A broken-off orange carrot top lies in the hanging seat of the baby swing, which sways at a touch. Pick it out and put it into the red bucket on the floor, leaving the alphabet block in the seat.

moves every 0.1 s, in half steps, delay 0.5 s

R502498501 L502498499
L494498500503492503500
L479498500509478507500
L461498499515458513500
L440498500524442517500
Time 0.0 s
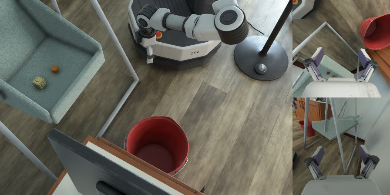C561 R385777639490515402403477506096e440709681 L513797469500600500527500404096e578713436

L427498500530432519500
L419496500532426519500
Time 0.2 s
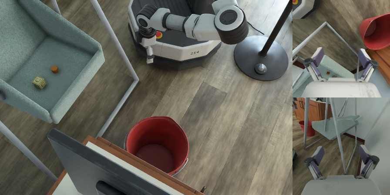C561 R385777639490515402403478506096e440709681 L513797469500600500527500404096e577713436

L415498499532424518500
L413498498534424518500
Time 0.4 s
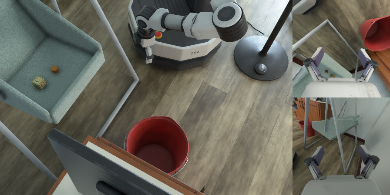C561 R385777639490515402403478506096e440709681 L510797469498600503536504407096e575710436

L413500500535426516500
L413498500535426514500
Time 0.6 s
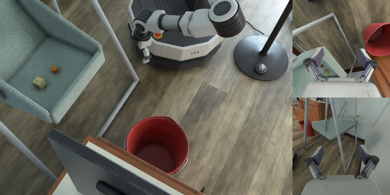C561 R385777639490515402403477506096e440709681 L504797469490599511554514417096e572704436

L411500500534424512500
L413502498533426509460
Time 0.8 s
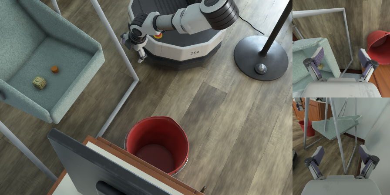C561 R385777639490515402403478506096e440709681 L495797469481597518572526436096e564697437

L415504499533428509500
L415506499531430507500
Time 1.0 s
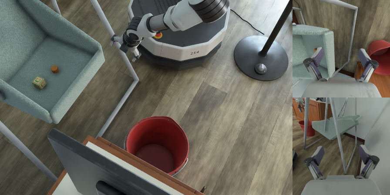C561 R385777639490515402403478506096e440709681 L487798469472593522584535460096e555691438

L415508499532430505500
L417512499530432504500
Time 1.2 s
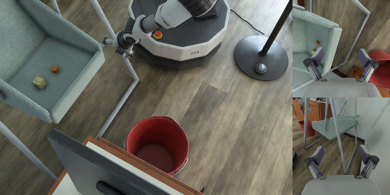C561 R385777639490515402403478506096e440709681 L478798469462589525590542486096e546687441

L417516499530432504500
L417520499530432504500
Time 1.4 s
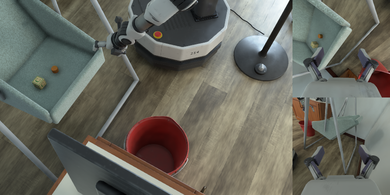C561 R385777639490515402403478506096e440709681 L469798469455586524589543514091e536684444

L416526501530430504500
L418534502530430504500
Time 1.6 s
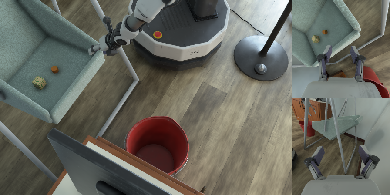C561 R385777639490515402403478506096e440709681 L461799469448583521582542539055e525683448

L420542502528432504500
L422546503527434506500
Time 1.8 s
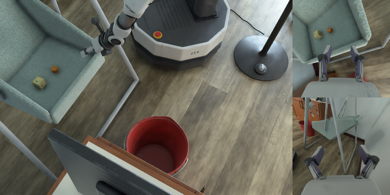C561 R385777639490515402403478506096e440709681 L453801469443581517570537561056e515684454

L434540504523444507500
L451530503519454507500
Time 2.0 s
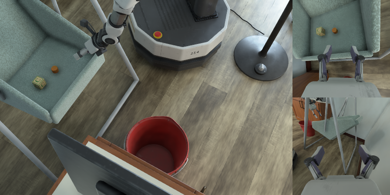C561 R385777639490515402403478506096e440709681 L444803469439579512554530579056e505685460

L472518503511472505500
hold
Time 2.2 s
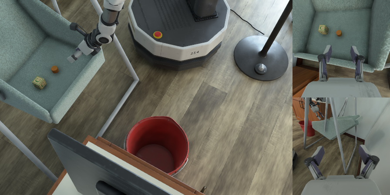C561 R385777639490515402403478506096e440709681 L436807470437578505534521592056e496688467

L498502499500496500500
L500498500
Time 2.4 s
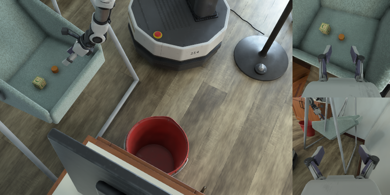C561 R385777639490515402403478506096e440709681 L428812470436577498513513598056e488693475

hold
hold
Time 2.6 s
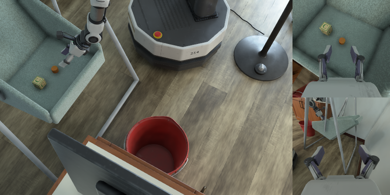C561 R385777639490515402403478506096e440709681 L424814470435576494499507600056e484698480

hold
hold
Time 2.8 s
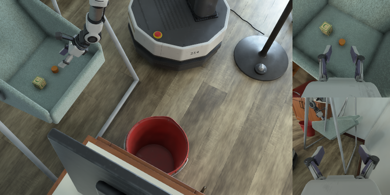C561 R385777639491515402403478506096e440709681 L423815470435575493496506600056e482699481

L502498499
hold
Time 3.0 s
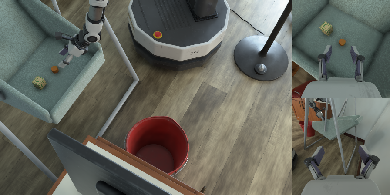C561 R385777639490515402403478506096e441709681 L423815471435576492496507600056e482699482

L502498499
L502498499
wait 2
L487518501
L473540501
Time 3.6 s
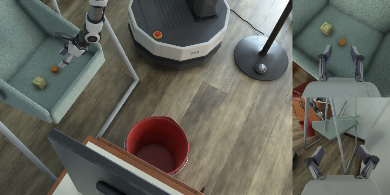C561 R385777639491515402403478506096e440709681 L423815470435575492496507600056e482699482

L461560499
L459562499501500502500
L463558498
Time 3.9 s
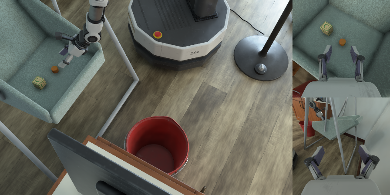C561 R385777639491515402403478506096e440709681 L423815470435575492496507600056e482699482

L471548498
L482532499
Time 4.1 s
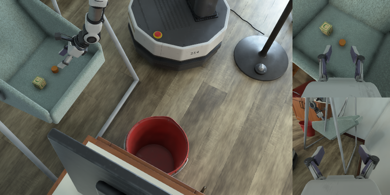C561 R385777639490515402403477506096e440709681 L422817470435576492496507600056e482700482

L490518499
L496506499
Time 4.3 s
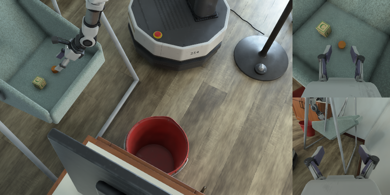C561 R385777639490515402403478506096e440709681 L417824470435576492496506600056e479707484

hold
hold
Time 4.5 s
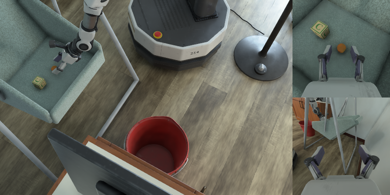C561 R385777639490515402403478506096e440709681 L414829470435575493496506600056e478714486

L502498499500500500460
L502498499500500500460
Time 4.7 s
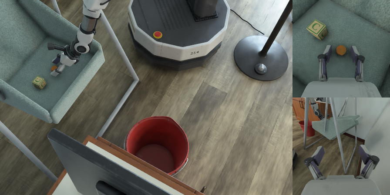C561 R385777639490515402403478506096e441709681 L412832470435575493496506600056e477719487

L500498500500500500460
L500498500500500500461
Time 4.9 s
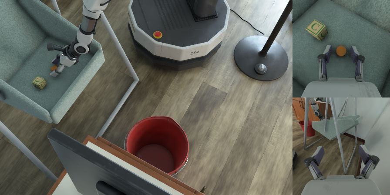C561 R385777639490515402403478506096e441709681 L411833470434575493496506600056e477720488

hold
hold
L502494499
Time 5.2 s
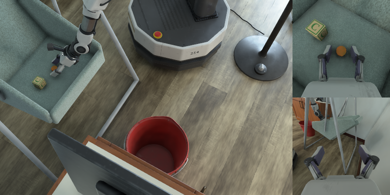C561 R385777639490515402403478506096e441709681 L411833470434575493496506600055e477720488

L505472497501502498500
L510446493501506496500
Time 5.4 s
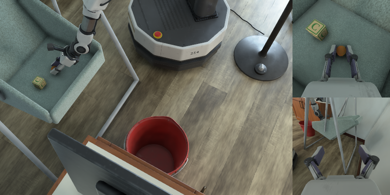C561 R385777639491515402403478506096e441709681 L412833470434575493496506600028e477720487

L524424480502510494500
L538418469504512495500
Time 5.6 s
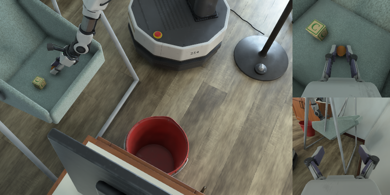C561 R385777639491515402403478506096e441709681 L411833470435575493496506600027e477720488

L543428464504510495500
L540446468503508497500
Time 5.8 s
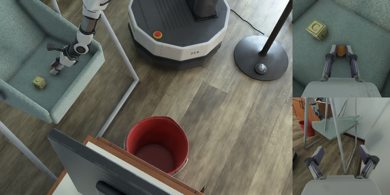C561 R385777639491515402403478506096e440709681 L411833470435575493496506600027e477720487

L526470480
hold
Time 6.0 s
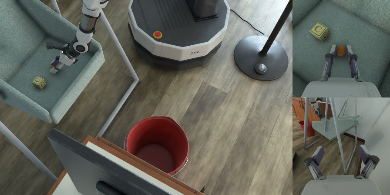C561 R385777639491515402403478506096e440709681 L412828469435576494497506600027e478715486

hold
L502498501
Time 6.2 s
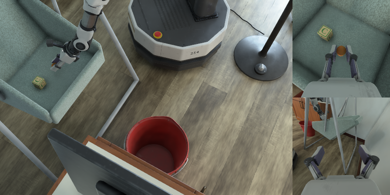C561 R385777639491515402403478506096e440709681 L415820466436577497501505600027e481707481

hold
L510492493
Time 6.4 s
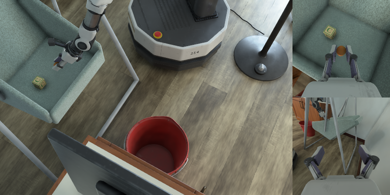C561 R385777639491515402403478506096e441709681 L419815463437578499504504600027e485701477

L524482480502502501500
L546470461504504501500
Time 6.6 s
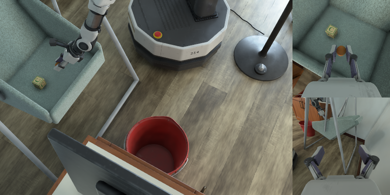C561 R385777639490515402403478506096e441709681 L421813462438578500505504600027e486699475

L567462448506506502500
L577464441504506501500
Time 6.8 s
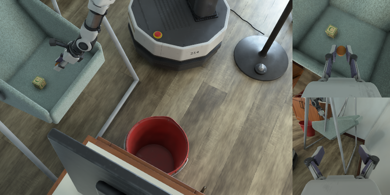C561 R385777639491515402403478506096e440709681 L421813462438578500505504600027e486699475

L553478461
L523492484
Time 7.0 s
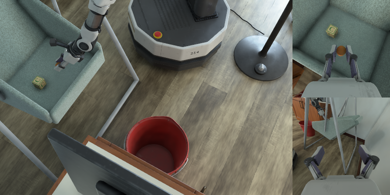C561 R385777639491515402403478506096e440709681 L422812461438578500505504600027e487699475

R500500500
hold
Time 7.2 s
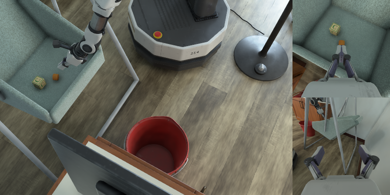C561 R385777639491515402403478506096e440709681 L426809456437578502506503600000e491697470

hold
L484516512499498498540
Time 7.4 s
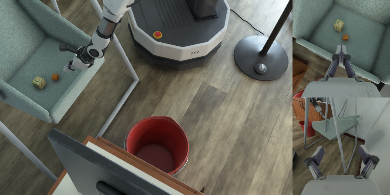C561 R385777639491515402403477506096e440709681 L434806451437577504508502600000e499693462

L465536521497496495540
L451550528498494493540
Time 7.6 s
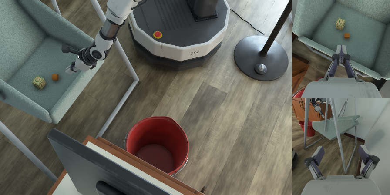C561 R385777639490515402403478506096e441709681 L435806450437577504509501600000e502693460

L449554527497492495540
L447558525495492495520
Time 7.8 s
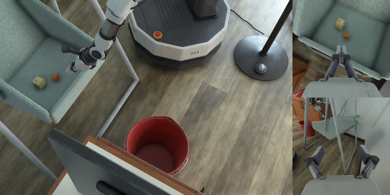C561 R385777639491515402403478506096e440709681 L435806450437578504509501600000e502693460

L447562525496492493500
L455556520496492493500
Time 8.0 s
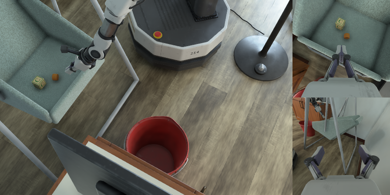C561 R385777639490515402403477506096e440709681 L433808451438578503508502600003e501693461

L462550516497494495500
L473542509497496497500
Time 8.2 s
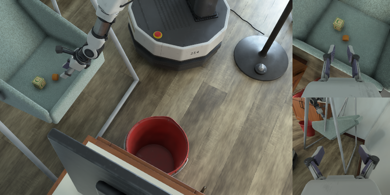C561 R385777639490515402403478506096e440709681 L427813454440580502506502600048e494698466

L478536504
L487526501498498499500
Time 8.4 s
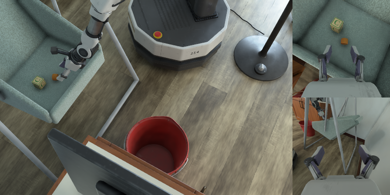C561 R385777639490515402403478506096e440709681 L422819456442581499503504600056e488703472

L492516500
hold
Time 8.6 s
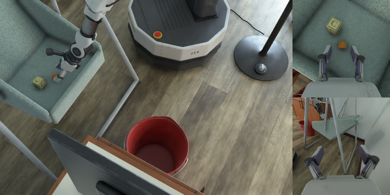C561 R385777639490515402403478506096e440709681 L418825458444583497501505600056e483710477

L500500500
hold
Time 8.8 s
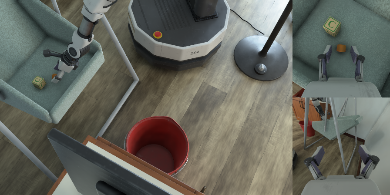C561 R385777639490515402403478506096e440709681 L415829459445583496500505600056e481715480

L502500501500500500460
L504500501500500500460
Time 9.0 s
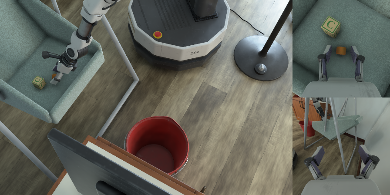C561 R385777639490515402403478506096e441709681 L413832459445584495500506600056e480719481

L504498501500500500460
L504498501500498500461
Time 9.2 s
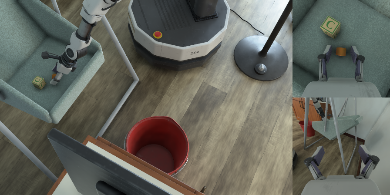C561 R385777639490515402403478506096e441709681 L413832459445584495499506600056e480720482

hold
hold
L504494501
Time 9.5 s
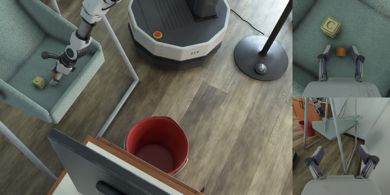C561 R385777639491515402403478506096e440709681 L413832459445584495499506600055e480720482

L509472498501504502500
L514446494501508502500
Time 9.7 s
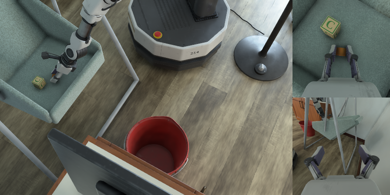C561 R385777639491515402403478506096e440709681 L413832459445584495499506600029e480720482

L525422486504512501500
L537412479504512501500
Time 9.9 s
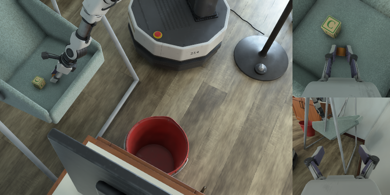C561 R385777639491515402403478506096e440709681 L413832459446584494499506600028e480720482

L544422475506512502500
L542440477505510504500
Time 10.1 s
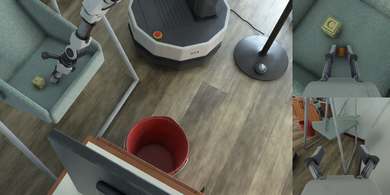C561 R385777639491515402403478506096e440709681 L413832459446584494499506600028e480720482

L529466487
L514486496500504500500
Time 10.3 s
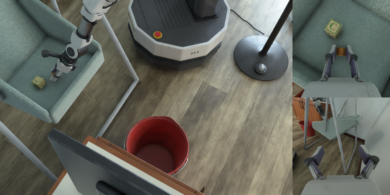C561 R385777639491515402403478506096e440709681 L414826458444583496502506600028e481716480

hold
L502500501500500500500
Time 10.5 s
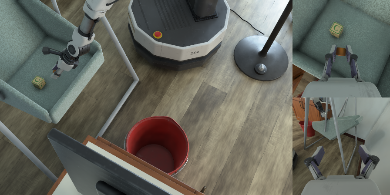C561 R385777639491515402403478506096e440709681 L418817455444583500506504600028e484707476

hold
hold
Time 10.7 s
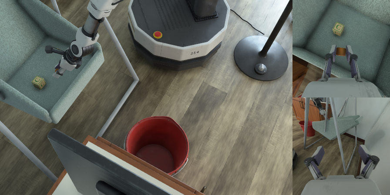C561 R385777639491515402403478506096e440709681 L421812453443582503509503600028e489701471

L520486489502502501500
L539474474501504502500
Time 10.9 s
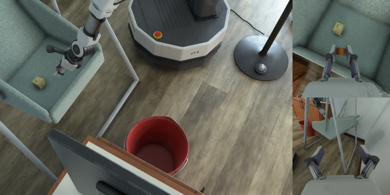C561 R385777639491515402403478506096e440709681 L422811453443582503510503599028e490699470

L565464454503506505500
L582466444503508505500
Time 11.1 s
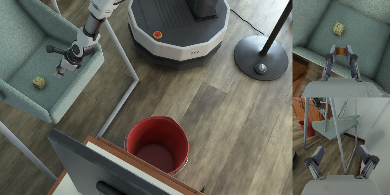C561 R385777639491515402403478506096e440709681 L422811452443582503510503599028e490699470

L595480437503508505500
L600496435503506503500
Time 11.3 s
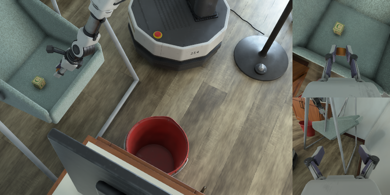C561 R385777639491515402403478506096e440709681 L422811452443582504510503599028e490699470

L602514435501504502500
L601526437
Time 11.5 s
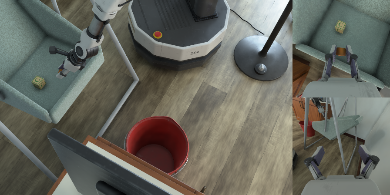C561 R385777639491515402403478506096e440709681 L427808449442582505511502599028e494697466

L598536439500502500500
L598542440499502498500
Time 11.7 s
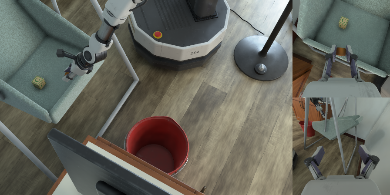C561 R385777639491515402403478506096e440709681 L435805443441580507514502599028e502694459

L598548440497502497500
L597550444495502495500
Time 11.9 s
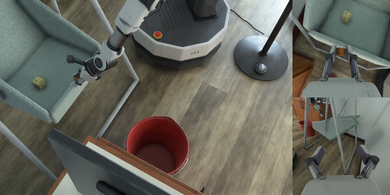C561 R385777639491515402403478506096e440709681 L445805436440579509516501599028e512694452

L597550444496500493500
L597550444494500490500
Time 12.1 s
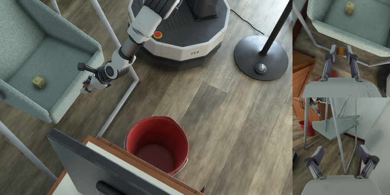C561 R385777639491515402403478506096e440709681 L454808430439579510517501599028e521697446

L596550446493502488500
L596550446494502486500
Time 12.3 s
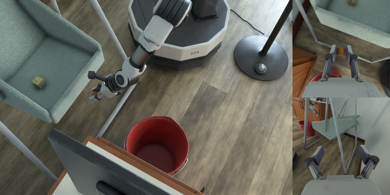C561 R385777639491515402403478506096e440709681 L464812424440579510518501598028e529701442

L596548448492502483500
L598548449493502479500
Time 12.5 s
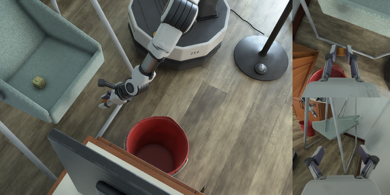C561 R385777639491515402403478506096e440709681 L473818418441580510518502598028e535705439

L598548449492502477500
L600552447491502474500
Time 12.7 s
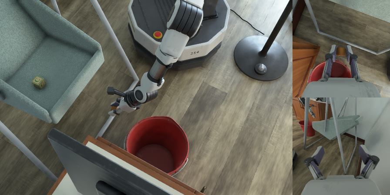C561 R385777639491515402403477506096e440709681 L483823413444582508519503598028e540709437

L600552449490504470500
L599552451488504468500
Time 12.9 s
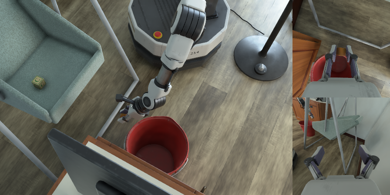C561 R385777639490515402403478506096e440709681 L492828407448585507520504598028e543713436

L596556454488506463500
L589560459486508461500
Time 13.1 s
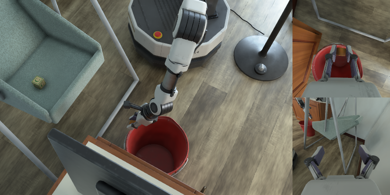C561 R385777639490515402403477506096e440709681 L502833402453588506521504598028e545716436

L568556467488510461500
L543548479490508468500
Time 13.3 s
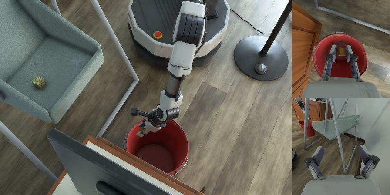C561 R385777639490515402403478506096e440709681 L512838397461592504522505597028e545721436

L519528491493506481500
L504512499
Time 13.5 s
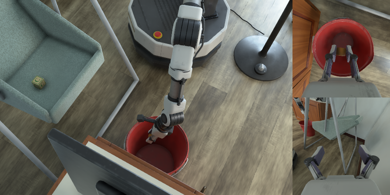C561 R385777639490515402403478506096e440709681 L522843392471596501525506597028e544726437

hold
hold
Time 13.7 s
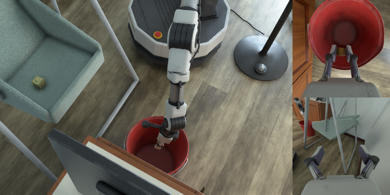C561 R385777639490515402403478506096e440709681 L530849388484599498529506596028e541733438

hold
hold
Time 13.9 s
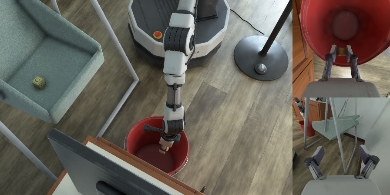C561 R385777639490515402403478506096e440709681 L534854386494600496532506595028e539740440

hold
L499496504
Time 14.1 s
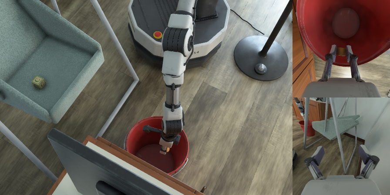C561 R385777639491515402403477506096e440709681 L534855385495600495533506594028e538742441

hold
L499496502
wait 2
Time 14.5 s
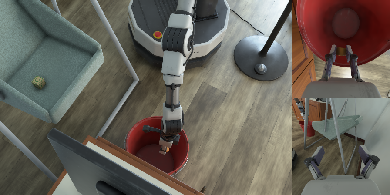C561 R385777639491515402403478506096e440709681 L534855386495600495533506594028e538742441

hold
L499500502
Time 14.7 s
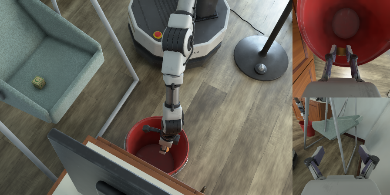C561 R385777639491515402403478506096e440709681 L534855386495600495533507594028e538742441

Re500504500 L499504502e498510501
Re501504502 L500510500e498514501
L500512500e498518499
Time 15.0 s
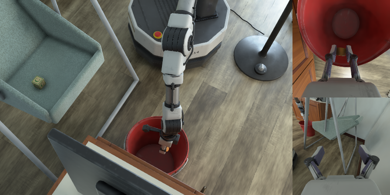C561 R385777639491515402403478506096e440709681 L534855386495600495533507594028e538742441

R501496502e503504503 L502514501e498520501
Re503506505 L502518501e498522501
Re505508505 L502524501e498528501
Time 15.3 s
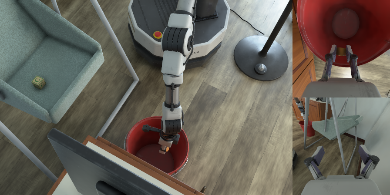C561 R385777639491515402403477506096e440709681 L534855386495600495533506594028e538742441

Re507508506 L500526500e498530499
Re507508506 L500528500e498532499
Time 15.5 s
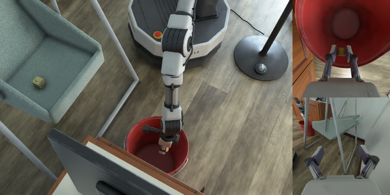C561 R385777639490515402403477506096e441709682 L534856386495600495533506594028e538743441

R500496500e509510507 L499532502e498536501
Re508512508 L499536502e498540501
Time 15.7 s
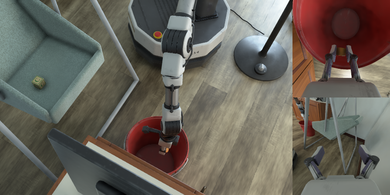C561 R385777639490515402403477506096e441710682 L534858386495600495533506594028e538745441

Re510512509 L500536500e498542501
Re510514509 L502538501e498544501
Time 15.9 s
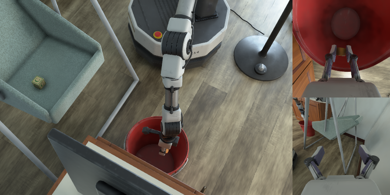C561 R385777639490515402403477506096e442710683 L534861386495600495533507594028e538747441

Re512514510 L502542501e498548501
Re512516510 L499544502e498550501
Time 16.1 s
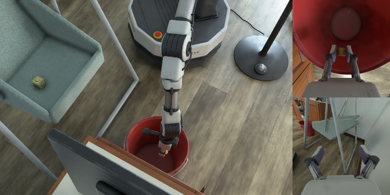C561 R385777639490515402403478506096e442710684 L534864386495600495533507594028e538750441

Re512518510 L500546500e497552503
Re512518508 L500546500e497552503
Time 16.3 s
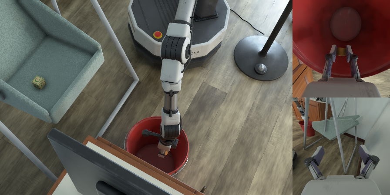C561 R385777639490515402403478506096e443711685 L534868386495600495533506594028e538754441

Re512518508 L500548500e497554503
Re512520508 L501548502e497554503
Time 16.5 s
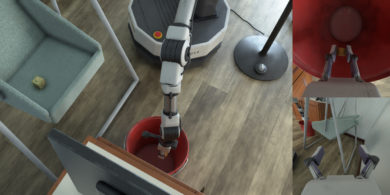C561 R385777639490515402403478506096e445712686 L534872386495600495533506594028e538758441

Re512520508 L502546501e497552503
Re512520508 L500542500e498546501
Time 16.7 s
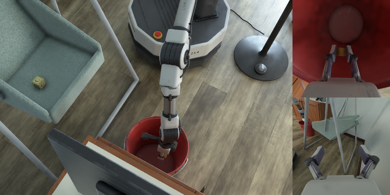C561 R385777639490515402403477506096e446713687 L534877386495600495533506594028e538763441

Re513522506 L500540500e498544499
Re513522506 L500540500e498544499
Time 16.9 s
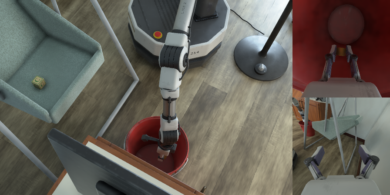C561 R385777639490515402403478506096e447715688 L534882386495600495533506594028e538768441

Re513522506 L502542501e498548501
R502498501e513522504 L500542500e498546501
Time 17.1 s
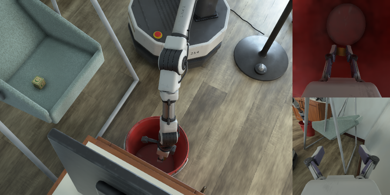C561 R385777639490515402403478506096e449716689 L534887386495600495533506594028e537773442

Re513524504 L500540500e498544499
Re512526503 L500540500e498544499
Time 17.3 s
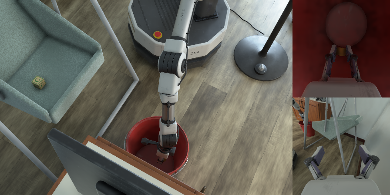C561 R385777639490515402403478506096e451718690 L534891386495600495533507594028e537778442

Re512526503 L502540501e498544499
R501500502e512526501 L501540502e498542499
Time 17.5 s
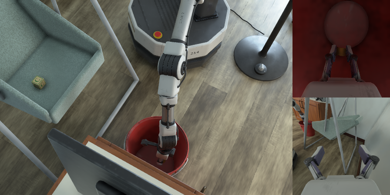C561 R385777639490515402403478506096e452720691 L534896386495600495533507594028e537782442

Re512526501 L500536500e498538499
Re510526501 L500534500e499536498
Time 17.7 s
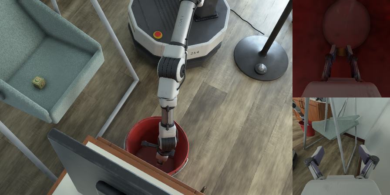C561 R385777639490515402403478506096e454722692 L534900386495600495533507594028e537787442

Re511526499 L500532500e499532498
Re509522498 L499528502e499530498
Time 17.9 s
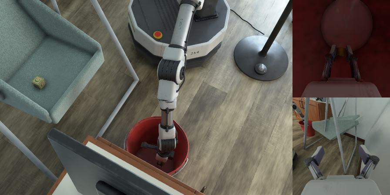C561 R385777639490515402403478506096e455724693 L534905386495600495533507594028e537791442

Re505518497 L500524500e498528499
Re503516497 L500520500e498526501
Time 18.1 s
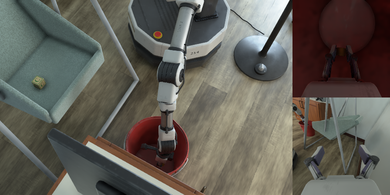C561 R385777639490515402403478506096e457727693 L534909386495600495533507594028e538795442

Re502514499 L500520500e498524501
L500514500e498520499
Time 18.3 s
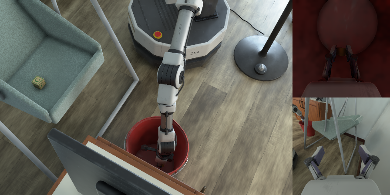C561 R385777639490515402403478506096e458729693 L534912386495600495533506594028e538799441

R502500501 L500510500e498516499
L500506500
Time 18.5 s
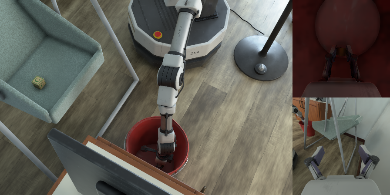C561 R385777639490515402403478506096e459731694 L534915386495600495533507594028e538801441

L499504502
hold
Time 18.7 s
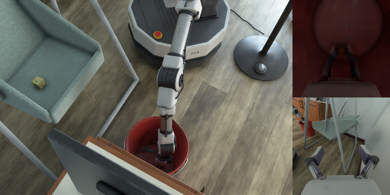C561 R385777639491515402403478506096e460733694 L534917386495600495533506594028e538804441

hold
hold
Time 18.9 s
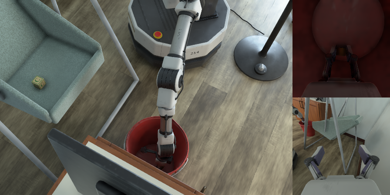C561 R385777639491515402403478506096e461734694 L534919386495600495533506594028e538806441

L500500500
L500504500
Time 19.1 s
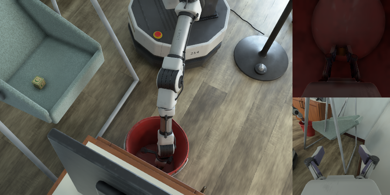C561 R385777639491515402403478506096e461734694 L534920386495600495533506594028e538807441

L500508500
L502510501
L502512501
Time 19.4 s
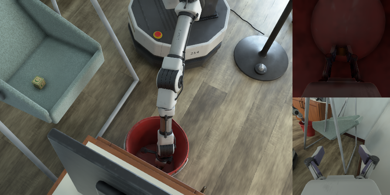C561 R385777639491515402403478506096e461734694 L534920386495600495533507594028e538807441

L500498500
hold
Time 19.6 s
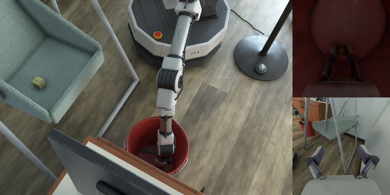C561 R385777639491515402403478506096e461734694 L534920386495600495533506594028e538807441

hold
hold
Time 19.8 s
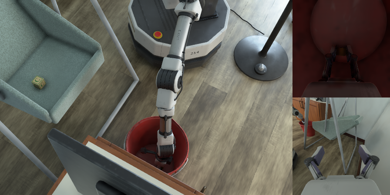C561 R385777639491515402403478506096e461734694 L534921386495600495533506594028e537809442

hold
hold
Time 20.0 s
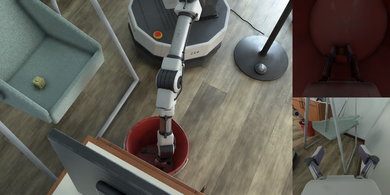C561 R385777639491515402403478506096e461734694 L534921386495600495533506594027e537810442

L502498501500500500522
hold
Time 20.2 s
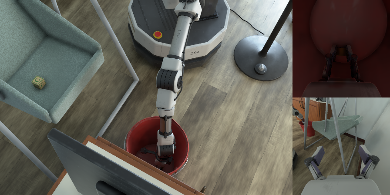C561 R385777639491515402403478506096e461734694 L534921386495600495533507594027e537809442

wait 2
L500494500
L500474500502508494500
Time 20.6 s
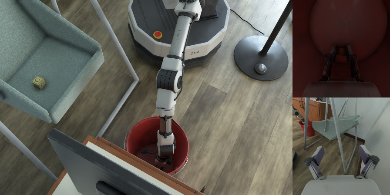C561 R385777639491515402403478506096e461734694 L534921386495600495533507594027e537809442

L502448499505518491500
L505420495506528485500
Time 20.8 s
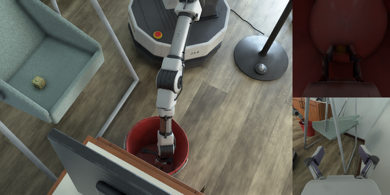C561 R385777639491515402403478506096e461734694 L534921386495600495533506594049e537809442

L508402494507534483500
L507394490507536481500
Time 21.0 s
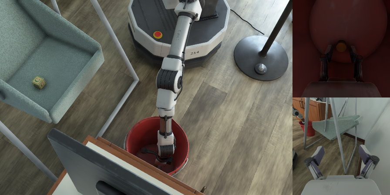C561 R385777639491515402403478506096e461734694 L534921386495600495533506594049e537809442

L506390487508536479500
L507384483505534474500
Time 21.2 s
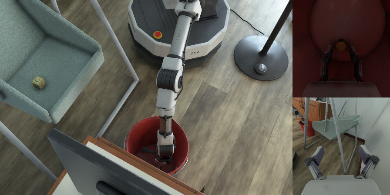C561 R385777639491515402403478506096e461734694 L534919386497600496536505593049e537807441

L505380483504532470500
L503376482501528467500
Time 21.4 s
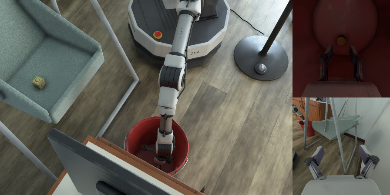C561 R385777639491515402403478506096e461734694 L534910385502600498546501589049e539800439

L503374482500522465500
L502370484498516462500
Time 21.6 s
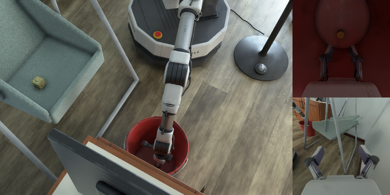C561 R385777639491515402403478506096e461734694 L535900384507600499557496582049e542790437

L502370486498510462500
L501382490497506466500
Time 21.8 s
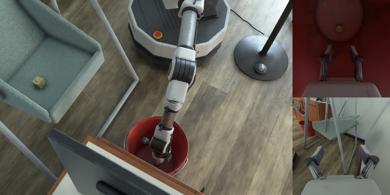C561 R385777639491515402403478506096e461734694 L536889382516599499565490575049e547782436

L502404494496504470500
L502440499497502481500
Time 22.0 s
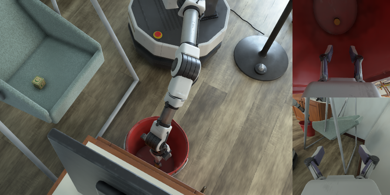C561 R385777639491515402403478506096e461734694 L536877381526597497571483569049e550775435

L502472501499500489500
hold
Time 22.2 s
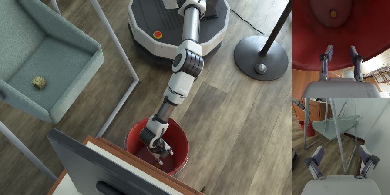C561 R385777639491515402403478506096e461734694 L536864379537593495571475565049e551770436

hold
hold
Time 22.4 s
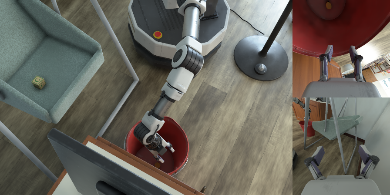C561 R385777639491515402403478506096e461734694 L536853378546588493570468564049e550766436

hold
hold
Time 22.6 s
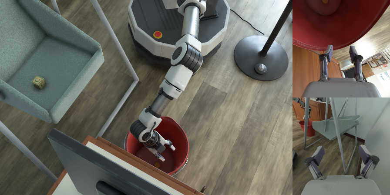C561 R385777639491515402403478506096e461734694 L536848378551586492568465564049e549763437

hold
hold
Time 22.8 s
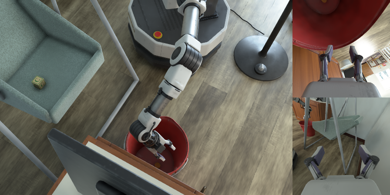C561 R385777639491515402403478506096e461734694 L536848378552585492568464564049e548763437

hold
hold
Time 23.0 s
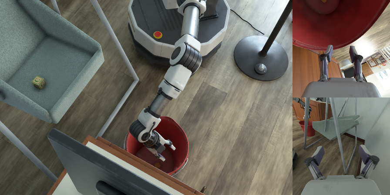C561 R385777639491515402403478506096e461734694 L536848378552585492568464564049e548763437

hold
hold
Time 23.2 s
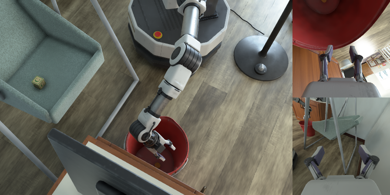C561 R385777639491515402403478506096e461734694 L536848378552585492568464564049e548763437

hold
hold
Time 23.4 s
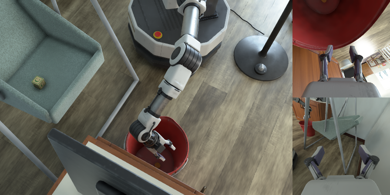C561 R385777639491515402403478506096e461734694 L536848378552585492568464564049e548763437

hold
hold
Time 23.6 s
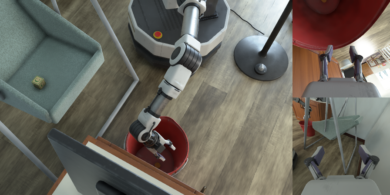C561 R385777639491515402403478506096e461734694 L536848378552585492568464564049e548763437

done
